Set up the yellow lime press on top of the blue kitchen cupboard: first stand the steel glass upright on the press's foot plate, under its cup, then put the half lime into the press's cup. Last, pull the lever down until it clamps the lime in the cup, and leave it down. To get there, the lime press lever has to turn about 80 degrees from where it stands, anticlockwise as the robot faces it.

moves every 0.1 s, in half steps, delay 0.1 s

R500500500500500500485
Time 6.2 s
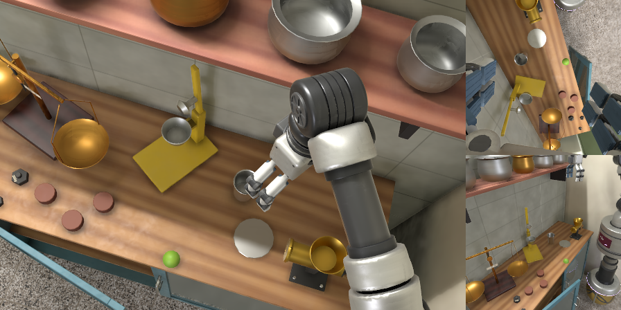C567 R539695324500600500423500437120e562663253

R499508502502502501500
R498518503502504504500
R498536503505506510500
R497556508509510515500
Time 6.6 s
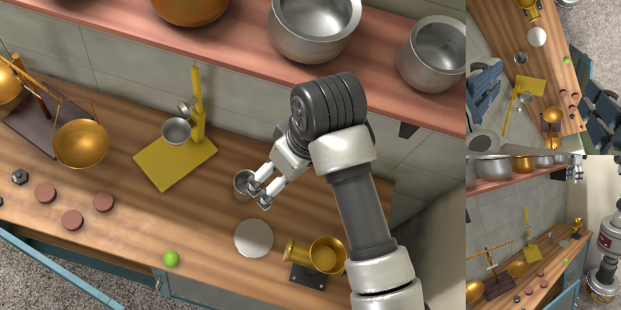C567 R538698325498600501421499438105e563663251

R496572509512516518500
R494584513515520521500
R493586515516524523500
R496584514515526521500
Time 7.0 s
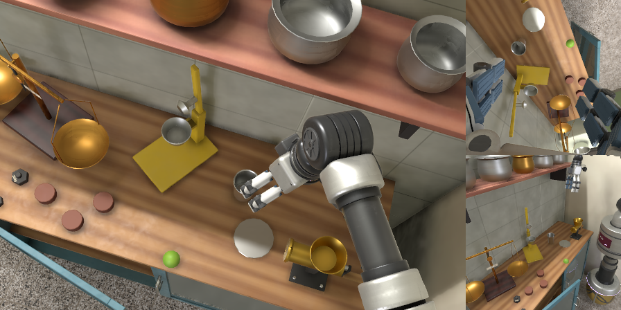C567 R537715327484598512415492448105e567660242

R496584514516526520500
R495584516517526518500
R494586513515528517500
R494586513515530517500
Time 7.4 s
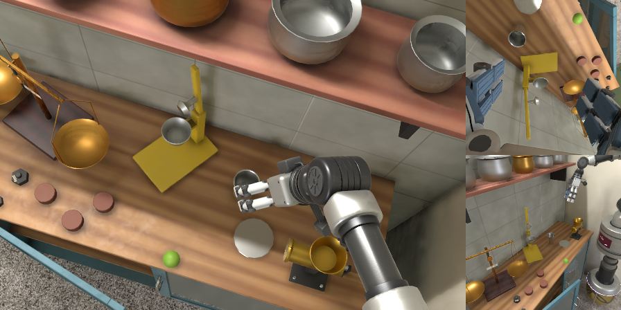C567 R536734331474593527408484465105e569659235

R496590514516530515500
R495592516516530513500
R495596516516532508500
R494602517516532505500
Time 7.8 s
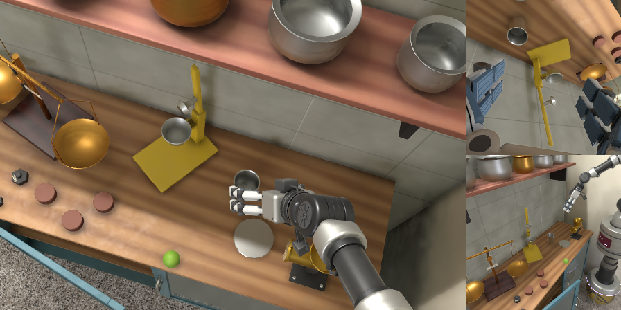C567 R535754334473586543404477485105e569659235

R495602516515528503500
R495604516516526498500
R495604516519526493500
R495604516519524489500
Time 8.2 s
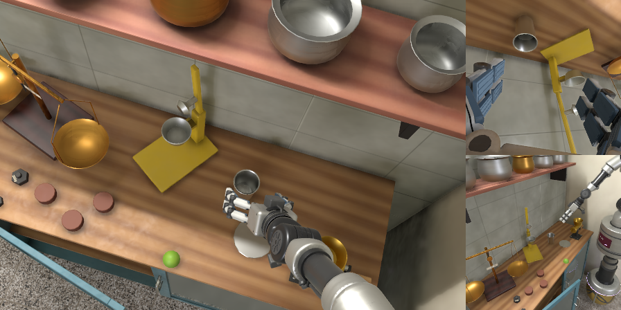C567 R534776337483580558403477503105e564662248

R496604517521520485500
R495604516524516482500
R493598515525512480500
R494594513526510479500
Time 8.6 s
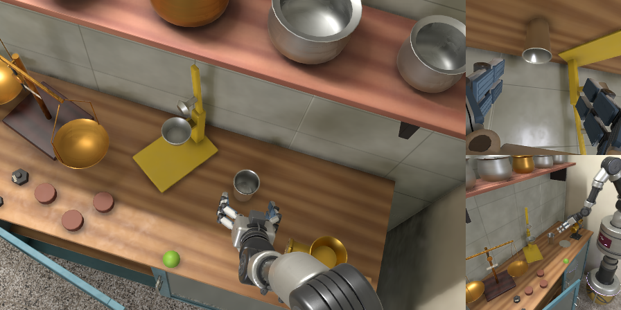C567 R533799341501570572402487514105e548674269

R495582511527508480500
R495568511525504483500
R496550507518502488500
R498532503513502492500
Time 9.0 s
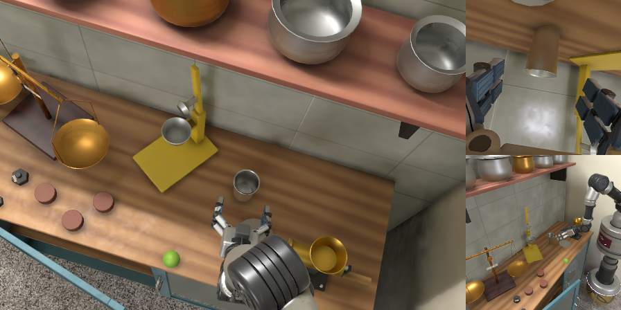C567 R533815343514554583402498518105e529696283

R499518502
R497508501
hold
hold
R502504508501500498490
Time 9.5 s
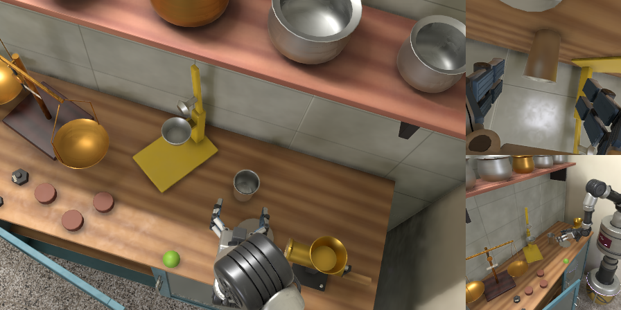C567 R532818344516550585402500519105e525704286

R502510518
R506516530
R509522544
R512530555
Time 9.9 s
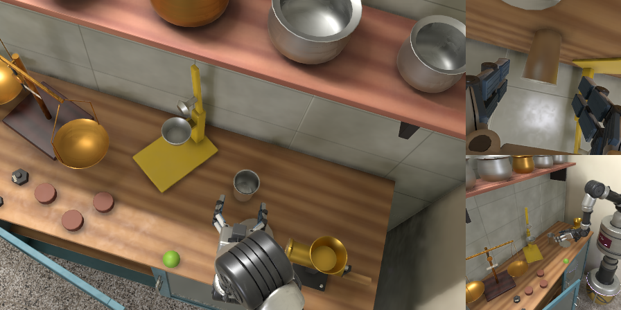C567 R533820348516549585402500519095e526706288

R513532561
R513530556
R510526547499498502466
R507518533
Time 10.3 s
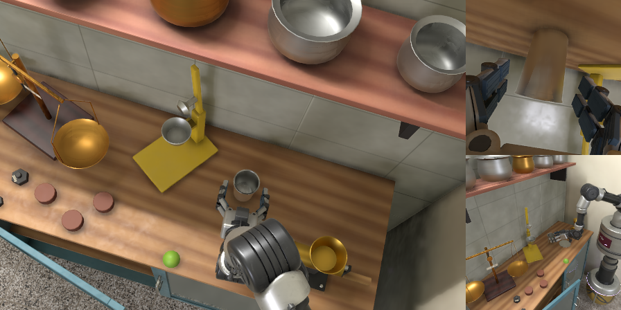C567 R536827360517550585402500519095e531714295

R503510521500500500500
R502506508
hold
hold
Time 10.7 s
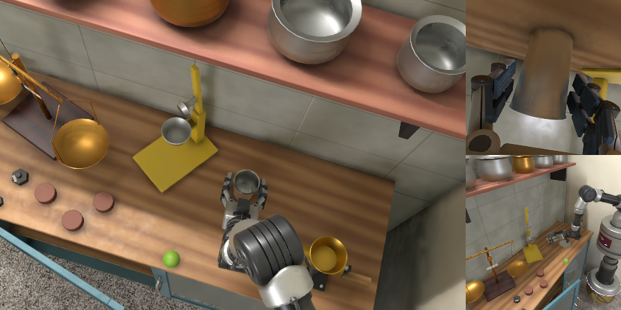C567 R537830365516550585402500518075e533717298

hold
hold
hold
R494488501
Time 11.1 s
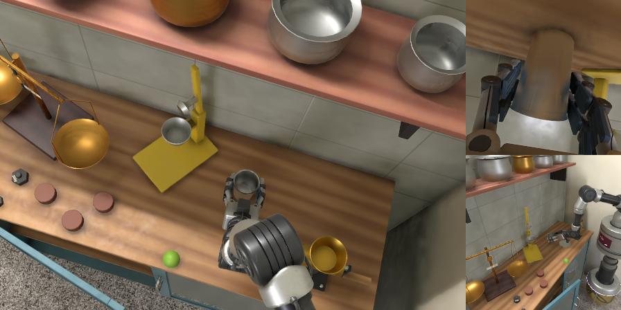C567 R537830365516550585402500518067e533717298

R486476500
R466468502500502500500
R444466502
R418478502500506500500
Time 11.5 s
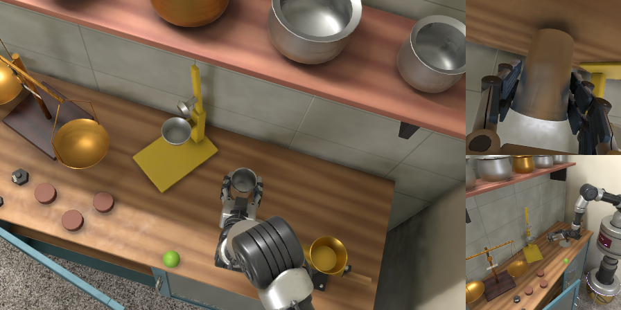C567 R533825366516550585402500519067e531713295

R401490502500508500500
R394498502500508500500
R392498504500506500500
R395498503500506500500
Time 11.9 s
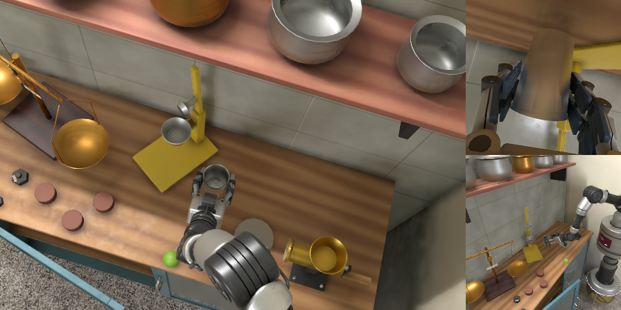C567 R513822366521550584403500524067e519714288

R395498503502506501500
R402500508502506501500
R416502515500506500500
R443510532
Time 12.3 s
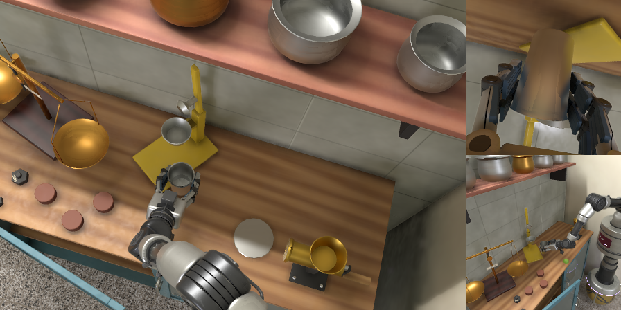C567 R490822367526550583405500530067e509723282

R472516546500502500500
R495516544
R504510531
R506504516502498501500
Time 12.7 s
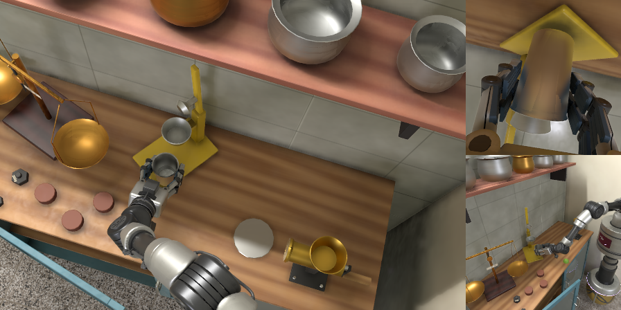C567 R482825375529550582405501533067e507735283

hold
hold
hold
R505500510
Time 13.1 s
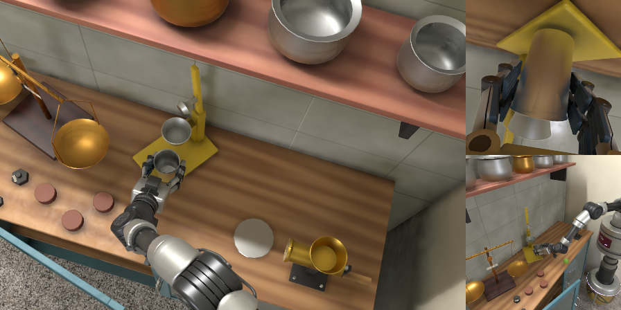C567 R483826377528550582405500532067e507736284

R509500523
R513502532
R514502538
R514500538
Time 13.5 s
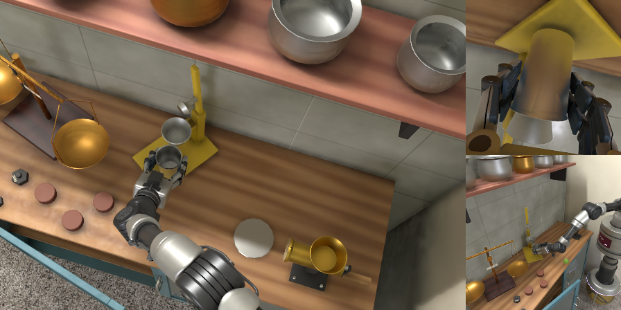C567 R484826382528550582405500532067e509738286

R512500536
R512500536
R511502534
R510504528
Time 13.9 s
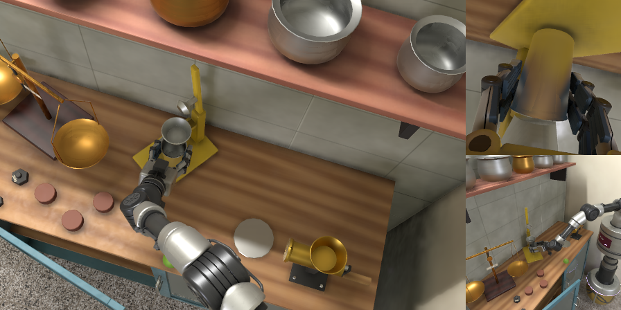C567 R487826390528550582405500532067e512743290

R507506519
R502504511
hold
hold
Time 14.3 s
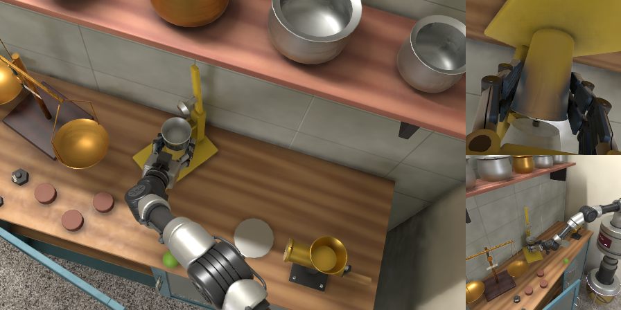C567 R489827395528550582405500532067e514747292

hold
R500500500500500500523
hold
hold
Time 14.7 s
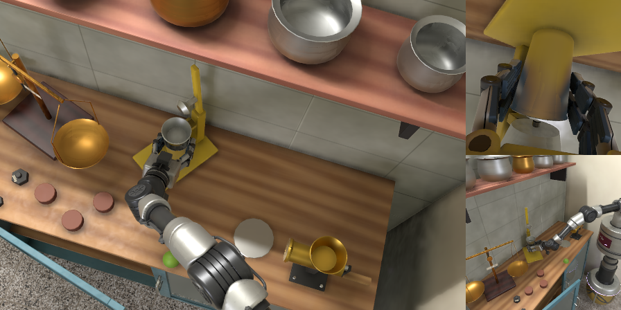C567 R489827395528549582405500532070e514747292

hold
hold
hold
hold
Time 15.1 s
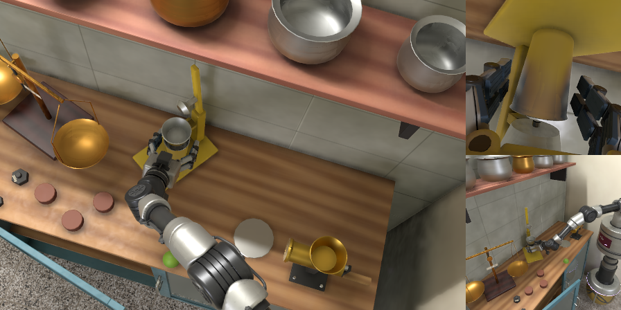C567 R489827395528550582405500532091e514747292

hold
R496498488
R492496476
R486490460
R479488444
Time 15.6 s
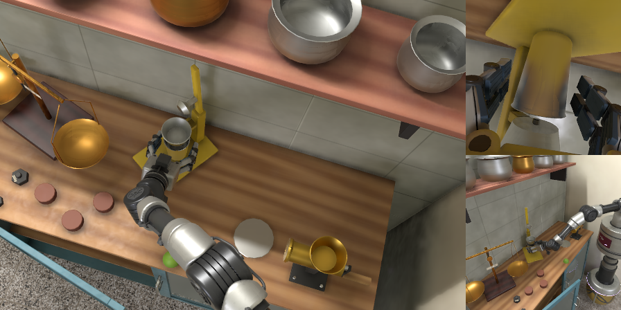C567 R488827392528549582405500532091e513744291

R477488425
R478488412497502501500
R484490404
R492494402494504501474
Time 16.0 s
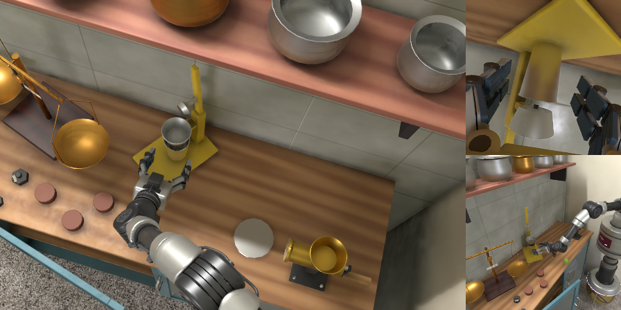C567 R483824377527550582405500532091e508734284

R498498401493504503500
R503500400493504503500
R505502401494504501500
R505502401494506501500
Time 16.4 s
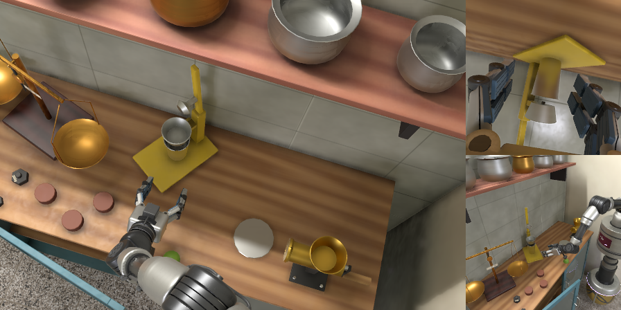C567 R483823355528553580406499533079e503722275

R503500400493506500500
R502500401492504502500
R502500401493504503500
R504502402493504503500
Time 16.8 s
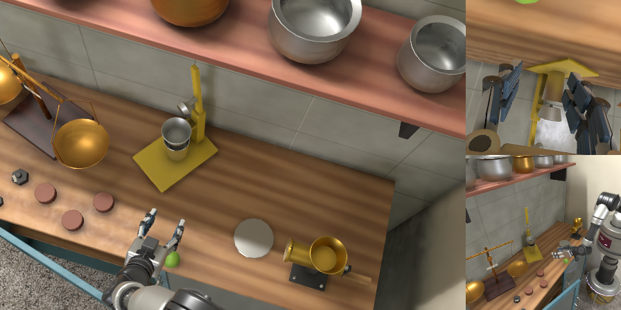C567 R483823333529557577407500536065e499715264

R503502414494504501500
R503502430494504501500
R503502452
R501500469497502501500
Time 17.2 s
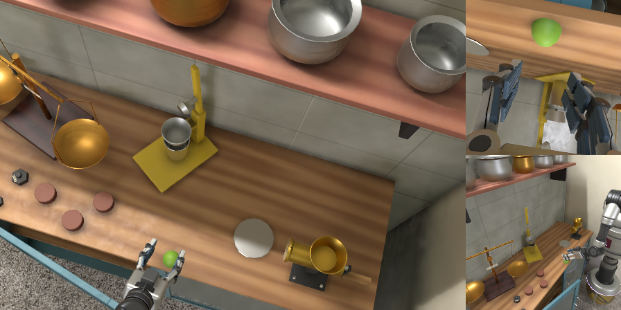C567 R484823314530561574407499538065e497710254

R500502486
hold
hold
hold
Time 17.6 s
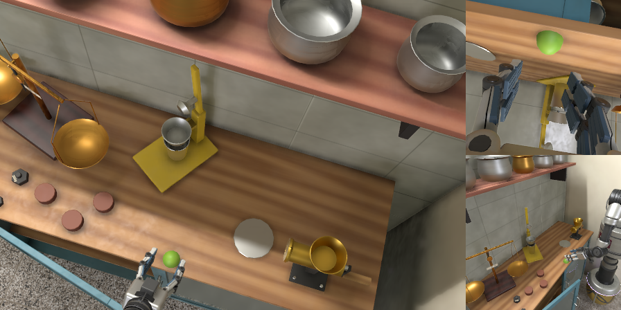C567 R484824310530561573408500538065e496709252

R503506507
R506514513
R509526523
R511534526
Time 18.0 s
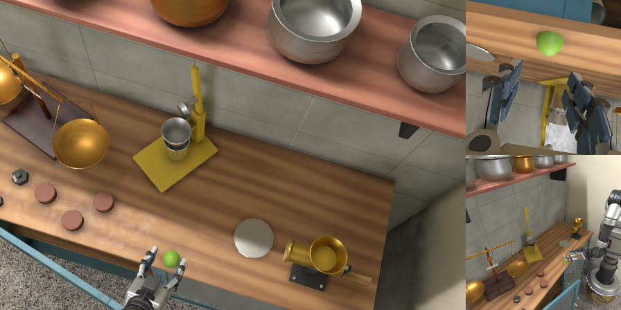C567 R485825311530561573408500538065e496710253

R512540525
R507538519500500500475
R504530512
R503520507
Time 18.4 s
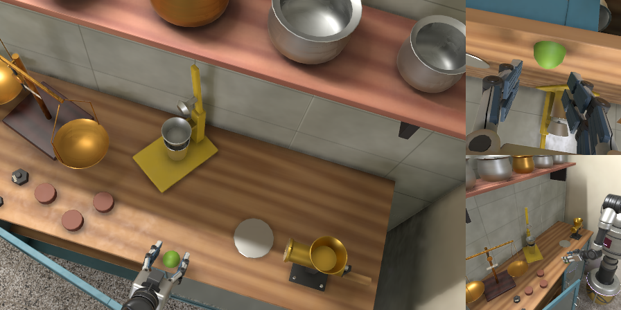C567 R487833317530561573408500539064e495717258

R502510504
hold
hold
hold
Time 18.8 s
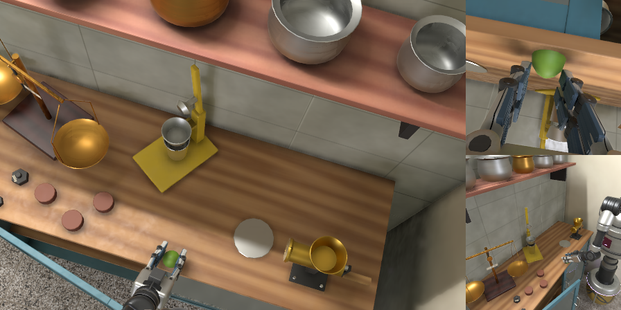C567 R487836318530561573408500539041e494720259

R500488500
R498472503
R496452514
R495436530
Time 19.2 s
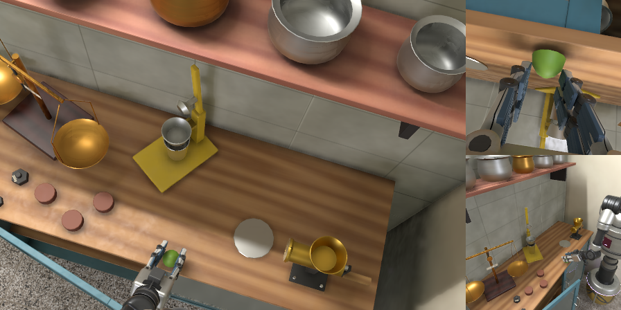C567 R487833318530562573408500538041e495717259

R490428553
R488428571
R487430582
R490436584
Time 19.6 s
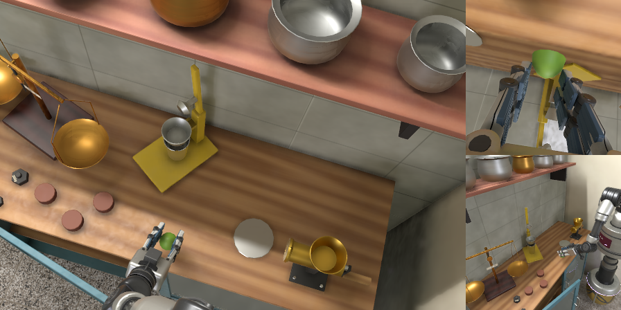C567 R485818329530562573408500538041e502708262

R494438589
R501444591
R506450594
R507454595
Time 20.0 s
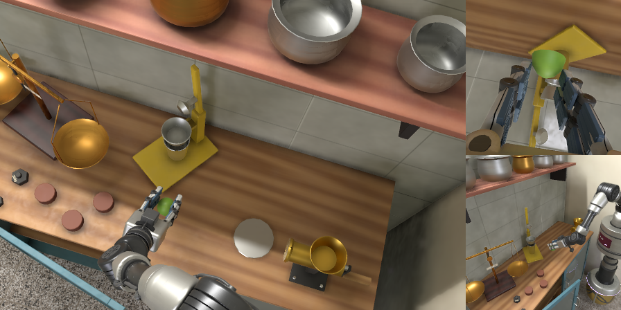C567 R484805348531562572408500539041e509704269

R508456598
R508458598
R509468599
R511480600
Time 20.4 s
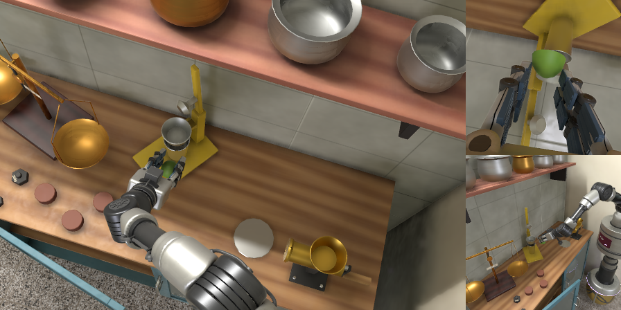C567 R486795370531562572408500539041e514706278

R513492594
R511502581
R506506557
R502506534
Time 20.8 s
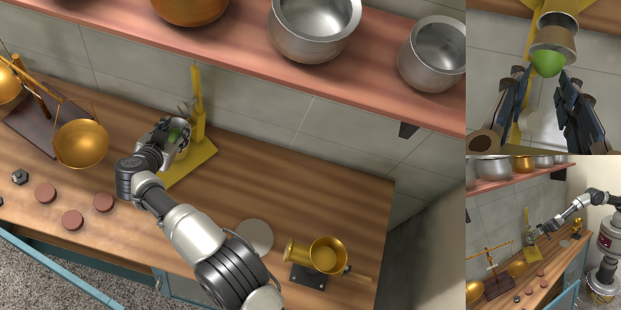C567 R489792390531562572408500539041e517717287

R502502516
hold
hold
hold
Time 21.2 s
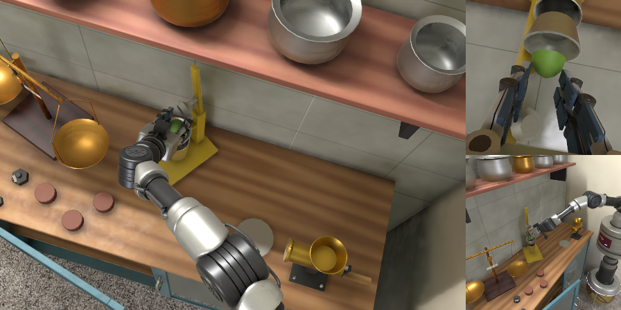C567 R489793395530562573408500539041e518721290

hold
hold
R498508499
R498516499
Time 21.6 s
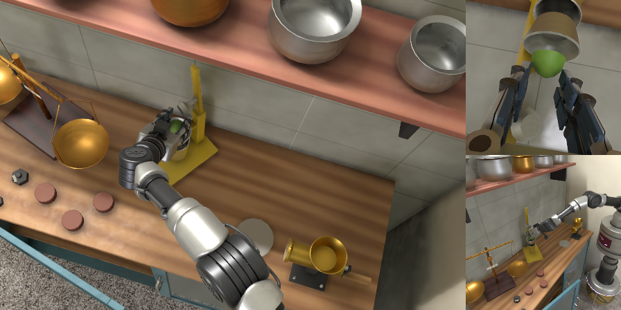C567 R489793395530561573408500539041e518721290

R499522502
R499524502
R500522500
R498518499
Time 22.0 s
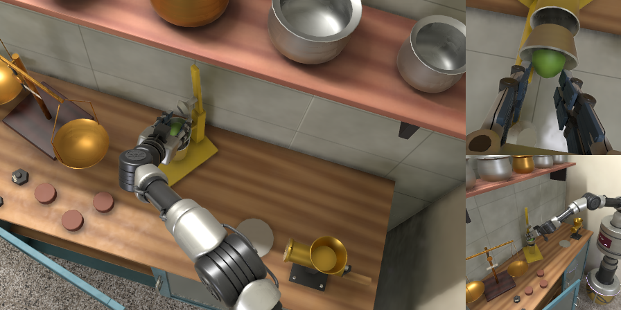C567 R489798395530562573408500539041e517724290

hold
hold
hold
R500502500500500500505
R500500500
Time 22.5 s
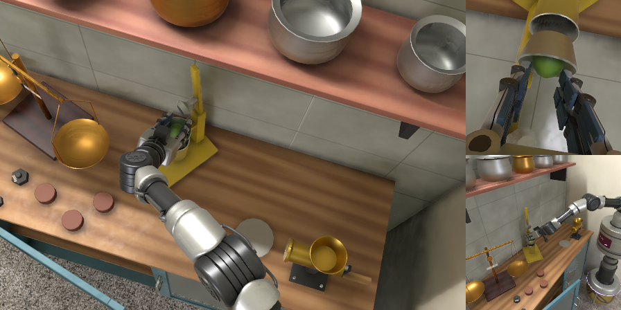C567 R489799395530561573408500539041e517726290

hold
hold
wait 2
R498490499
R497476493
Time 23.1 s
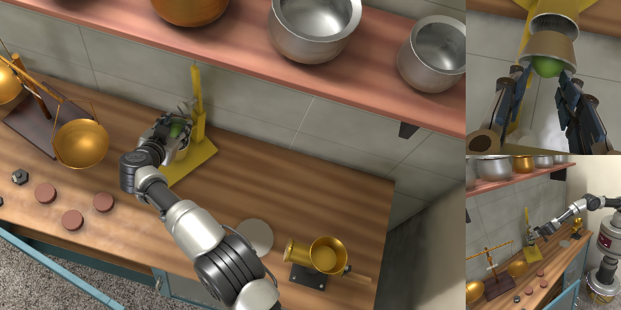C567 R489799395530561573408500539045e517726290

R497456479506496499500
R502448463509492497500
R507444452516486494500
R510442447520480494500
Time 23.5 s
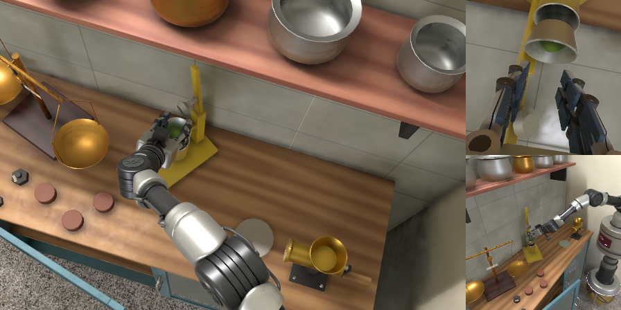C567 R489792391529558576407500536046e517716287

R518446462519474496500
R526450481517472496500
R531454496517472496500
R529456500516470498500
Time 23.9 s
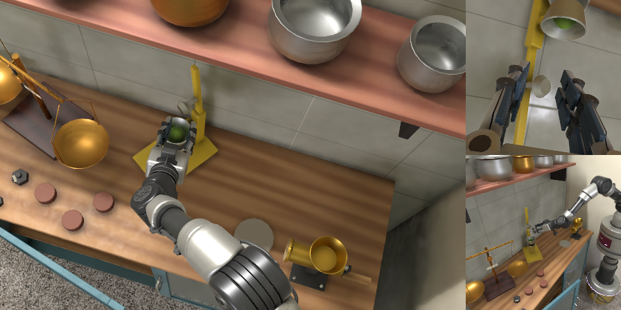C567 R492779382515545588402499517046e523697279

R526456500513470499500
R527456503513470499494
R525456509513468499500
R523458512513468499500
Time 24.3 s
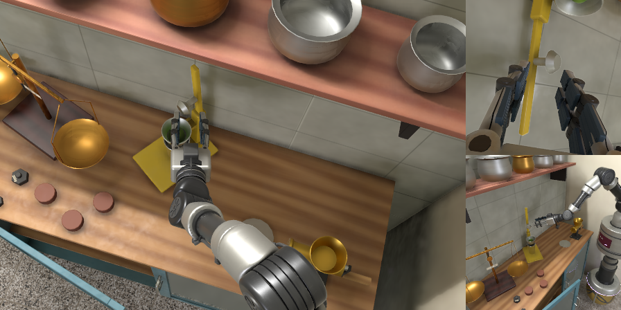C567 R498769382494535594400499494045e534686277

R522456514513468499500
R519458515513468499500
R520458518511466498500
R519458519511466498500
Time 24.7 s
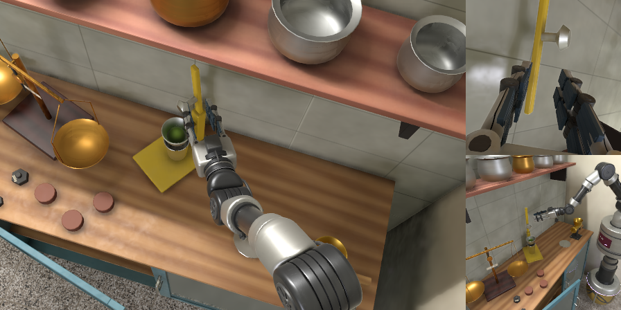C567 R503760385472526592405501470040e545681277

R517456521511466498500
R517460521510468499500
R515466517508472498500
R513472513507476497500
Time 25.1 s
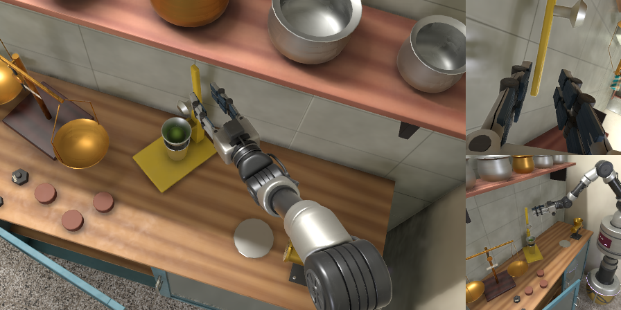C567 R508751389450520584415506448040e556680280

R509480508506482499500
R506488506503488499500
R502494504
hold
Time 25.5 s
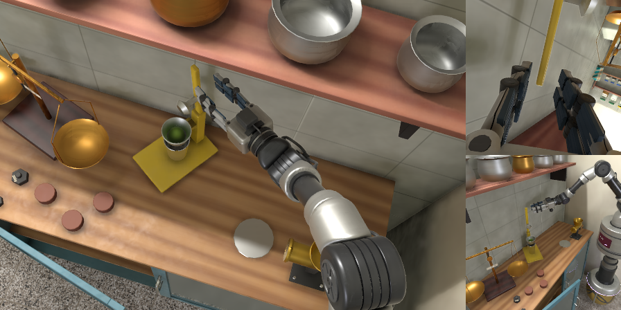C567 R510746392439518577423509437040e561680282

hold
R494500506
R487502516
R478506526
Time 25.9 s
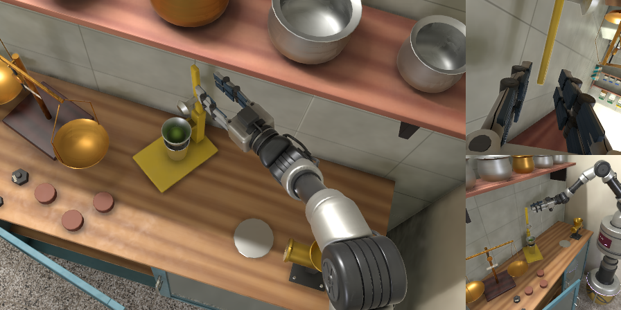C567 R510746392438518577423509436040e561681282

R474508533500500500471
R472508536
R471506534
R478506526
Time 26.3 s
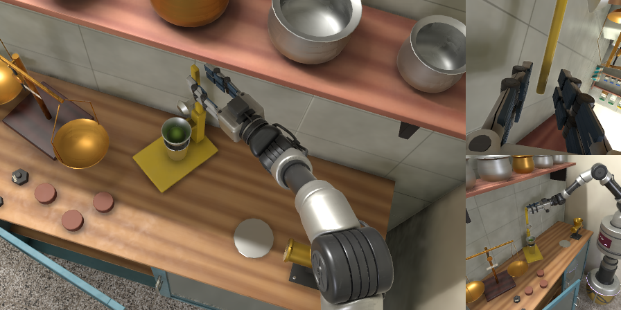C567 R504747399438518577423509436035e558686287

R486504517
R495502508
hold
hold
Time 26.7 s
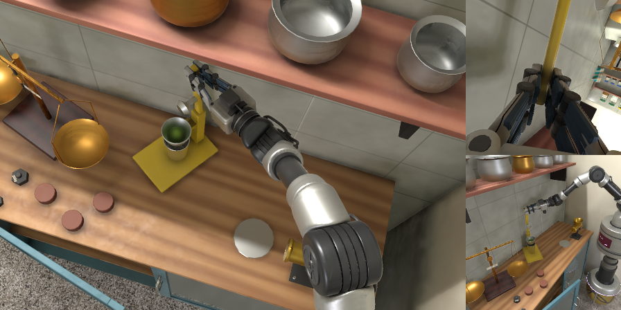C567 R501748403438518577423509436013e556689289

R492500497504500498500
R487502491506500494500
R479504484509500489500
R470506476514500483500
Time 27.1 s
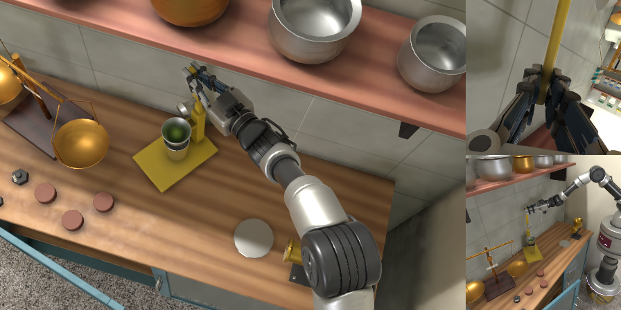C567 R499748402439517577424513437013e555688289

R462512470519500479500
R456516464521500475500
R456520464520500473500
R457524467520500473500
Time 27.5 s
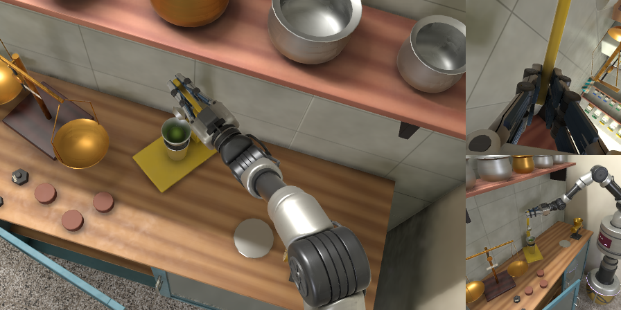C567 R491751395442516580427535441013e550687286

R459528468522498474500
R459530468522498474500
R462534470522500474500
R462538470522500474500
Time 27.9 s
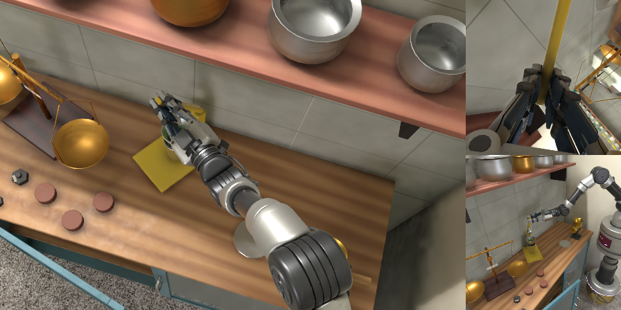C567 R482757387445514582437558448013e543688284

R465540473522500474500
R466544475522500474500
R469546478522498474500
R471548479522498474500
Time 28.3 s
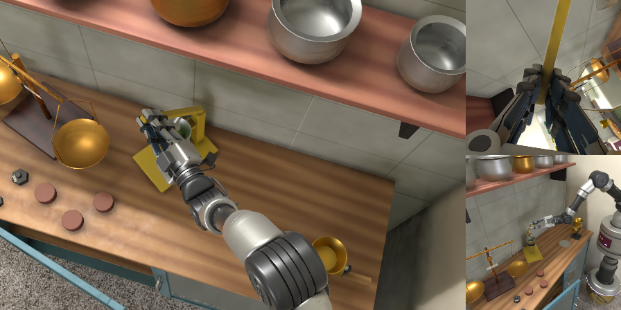C567 R475766381448511585451577460013e535693284

R476550482521500475500
R478550483521500475500
R480550487519500474500
R485546490517500478500
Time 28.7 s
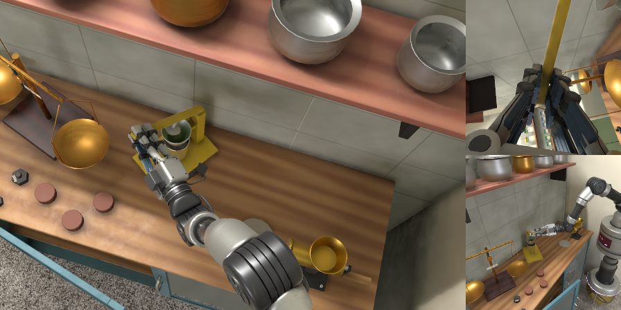C567 R469777377449507586468591474013e528701286

R490536493514500483500
R493528496510500488500
R497522498507500490500
R498516499504498493500
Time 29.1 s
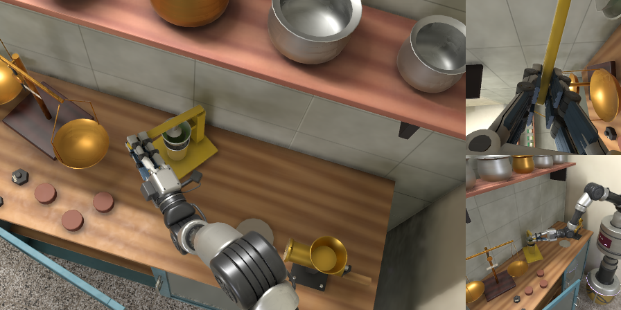C567 R467784375450504587479596483013e523709288

R498510499503498495500
hold
R500508500499500497500
hold
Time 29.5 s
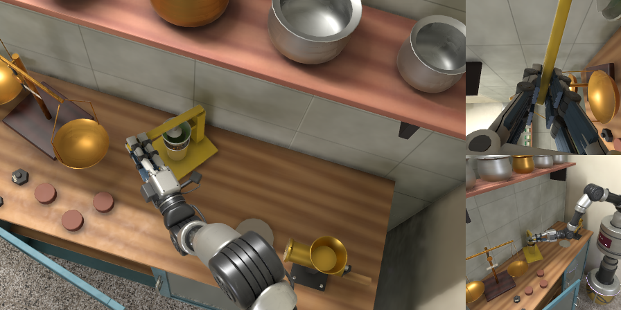C567 R467785375450503587480597485013e522711288

hold
hold
hold
R498510499501500496500
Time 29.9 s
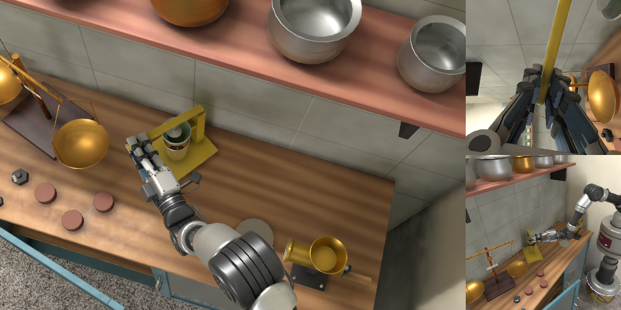C567 R467785375450503587480597485013e522711288

R498512499
R498514499502500494500
R498514499
R498514499500498493500
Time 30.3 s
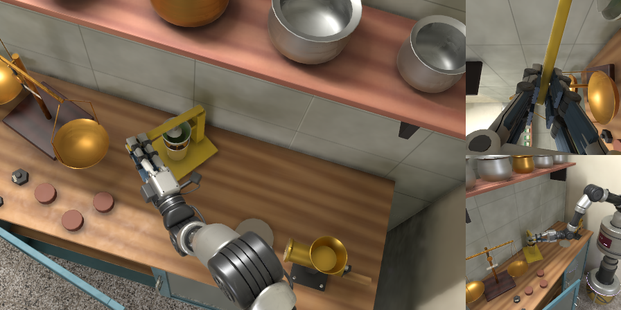C567 R467786375451502587481597487013e522712289

hold
hold
hold
hold
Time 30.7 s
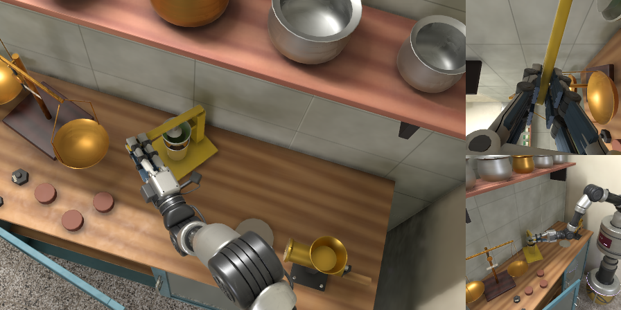C567 R467786375450502587481597487013e522712289

hold
R498512499499500494531
R498510499498500496500
R499506502497500498500
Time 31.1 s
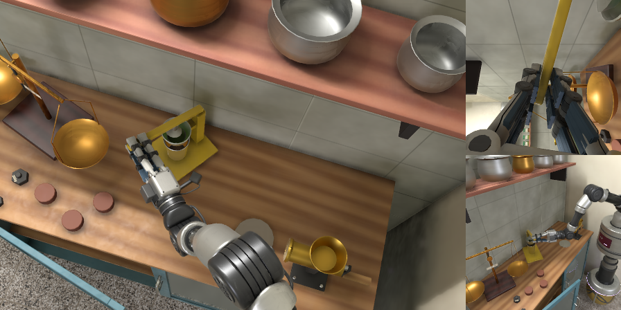C567 R467786375450503587482597486019e522712289

R501498503497500501500
R502492501498500503500
R507492490
R512496477497498501500
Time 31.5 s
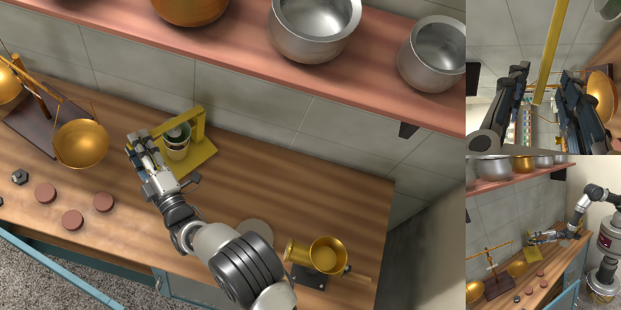C567 R467785375450504587480597485044e522711288

R523494458
R534488444
R536486437
R535486439
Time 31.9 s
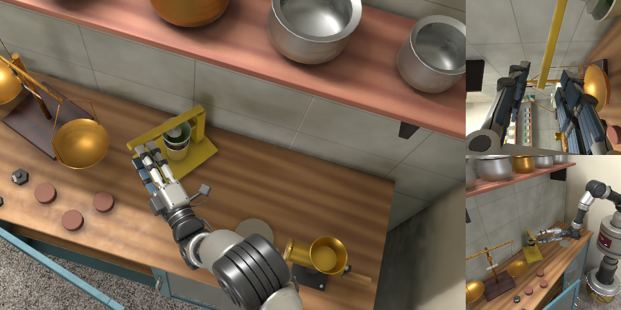C567 R473784365450505586481597483044e524705286

R528490454
R516492472
R508496488
R502500497
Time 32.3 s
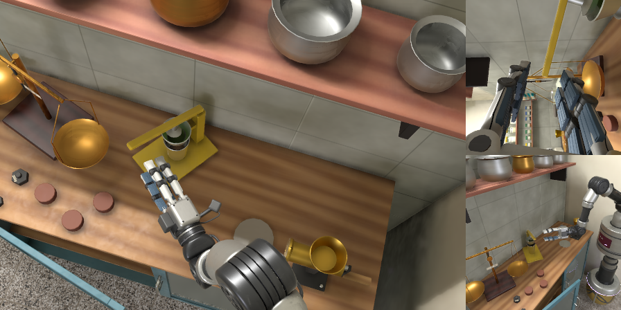C567 R478781356450505586481597483044e525700283

hold
hold
hold
hold
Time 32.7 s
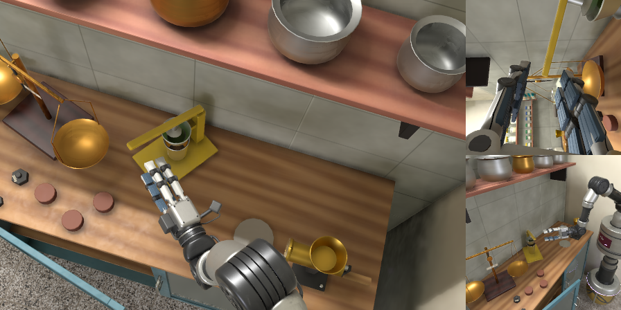C567 R478782356450505586481597483044e525700283

hold
hold
hold
hold
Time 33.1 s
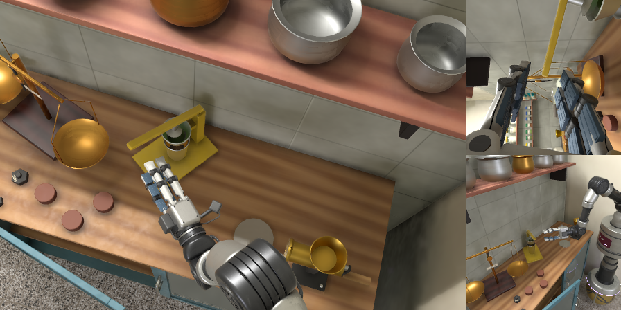C567 R478782356450505586481597483044e525700283

hold
hold
hold
hold
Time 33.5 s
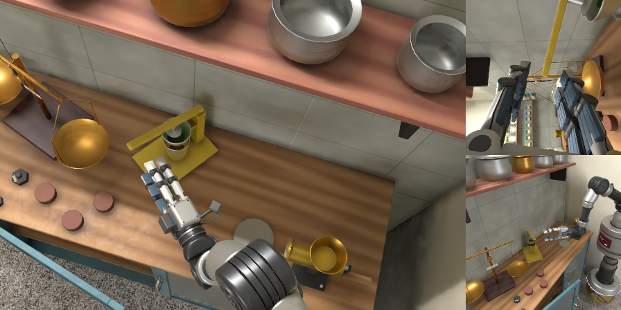C567 R478782356450505586481597483044e525700283

hold
hold
hold
hold
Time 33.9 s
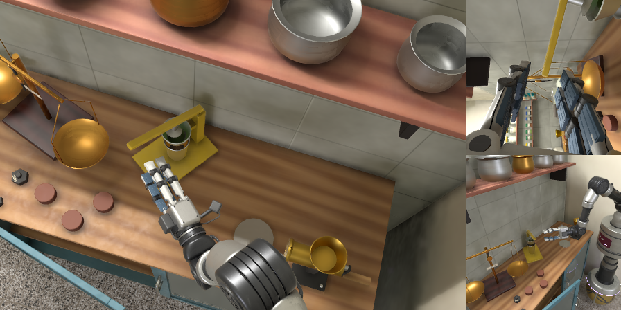C567 R478782356450505586481597483044e525700283

done
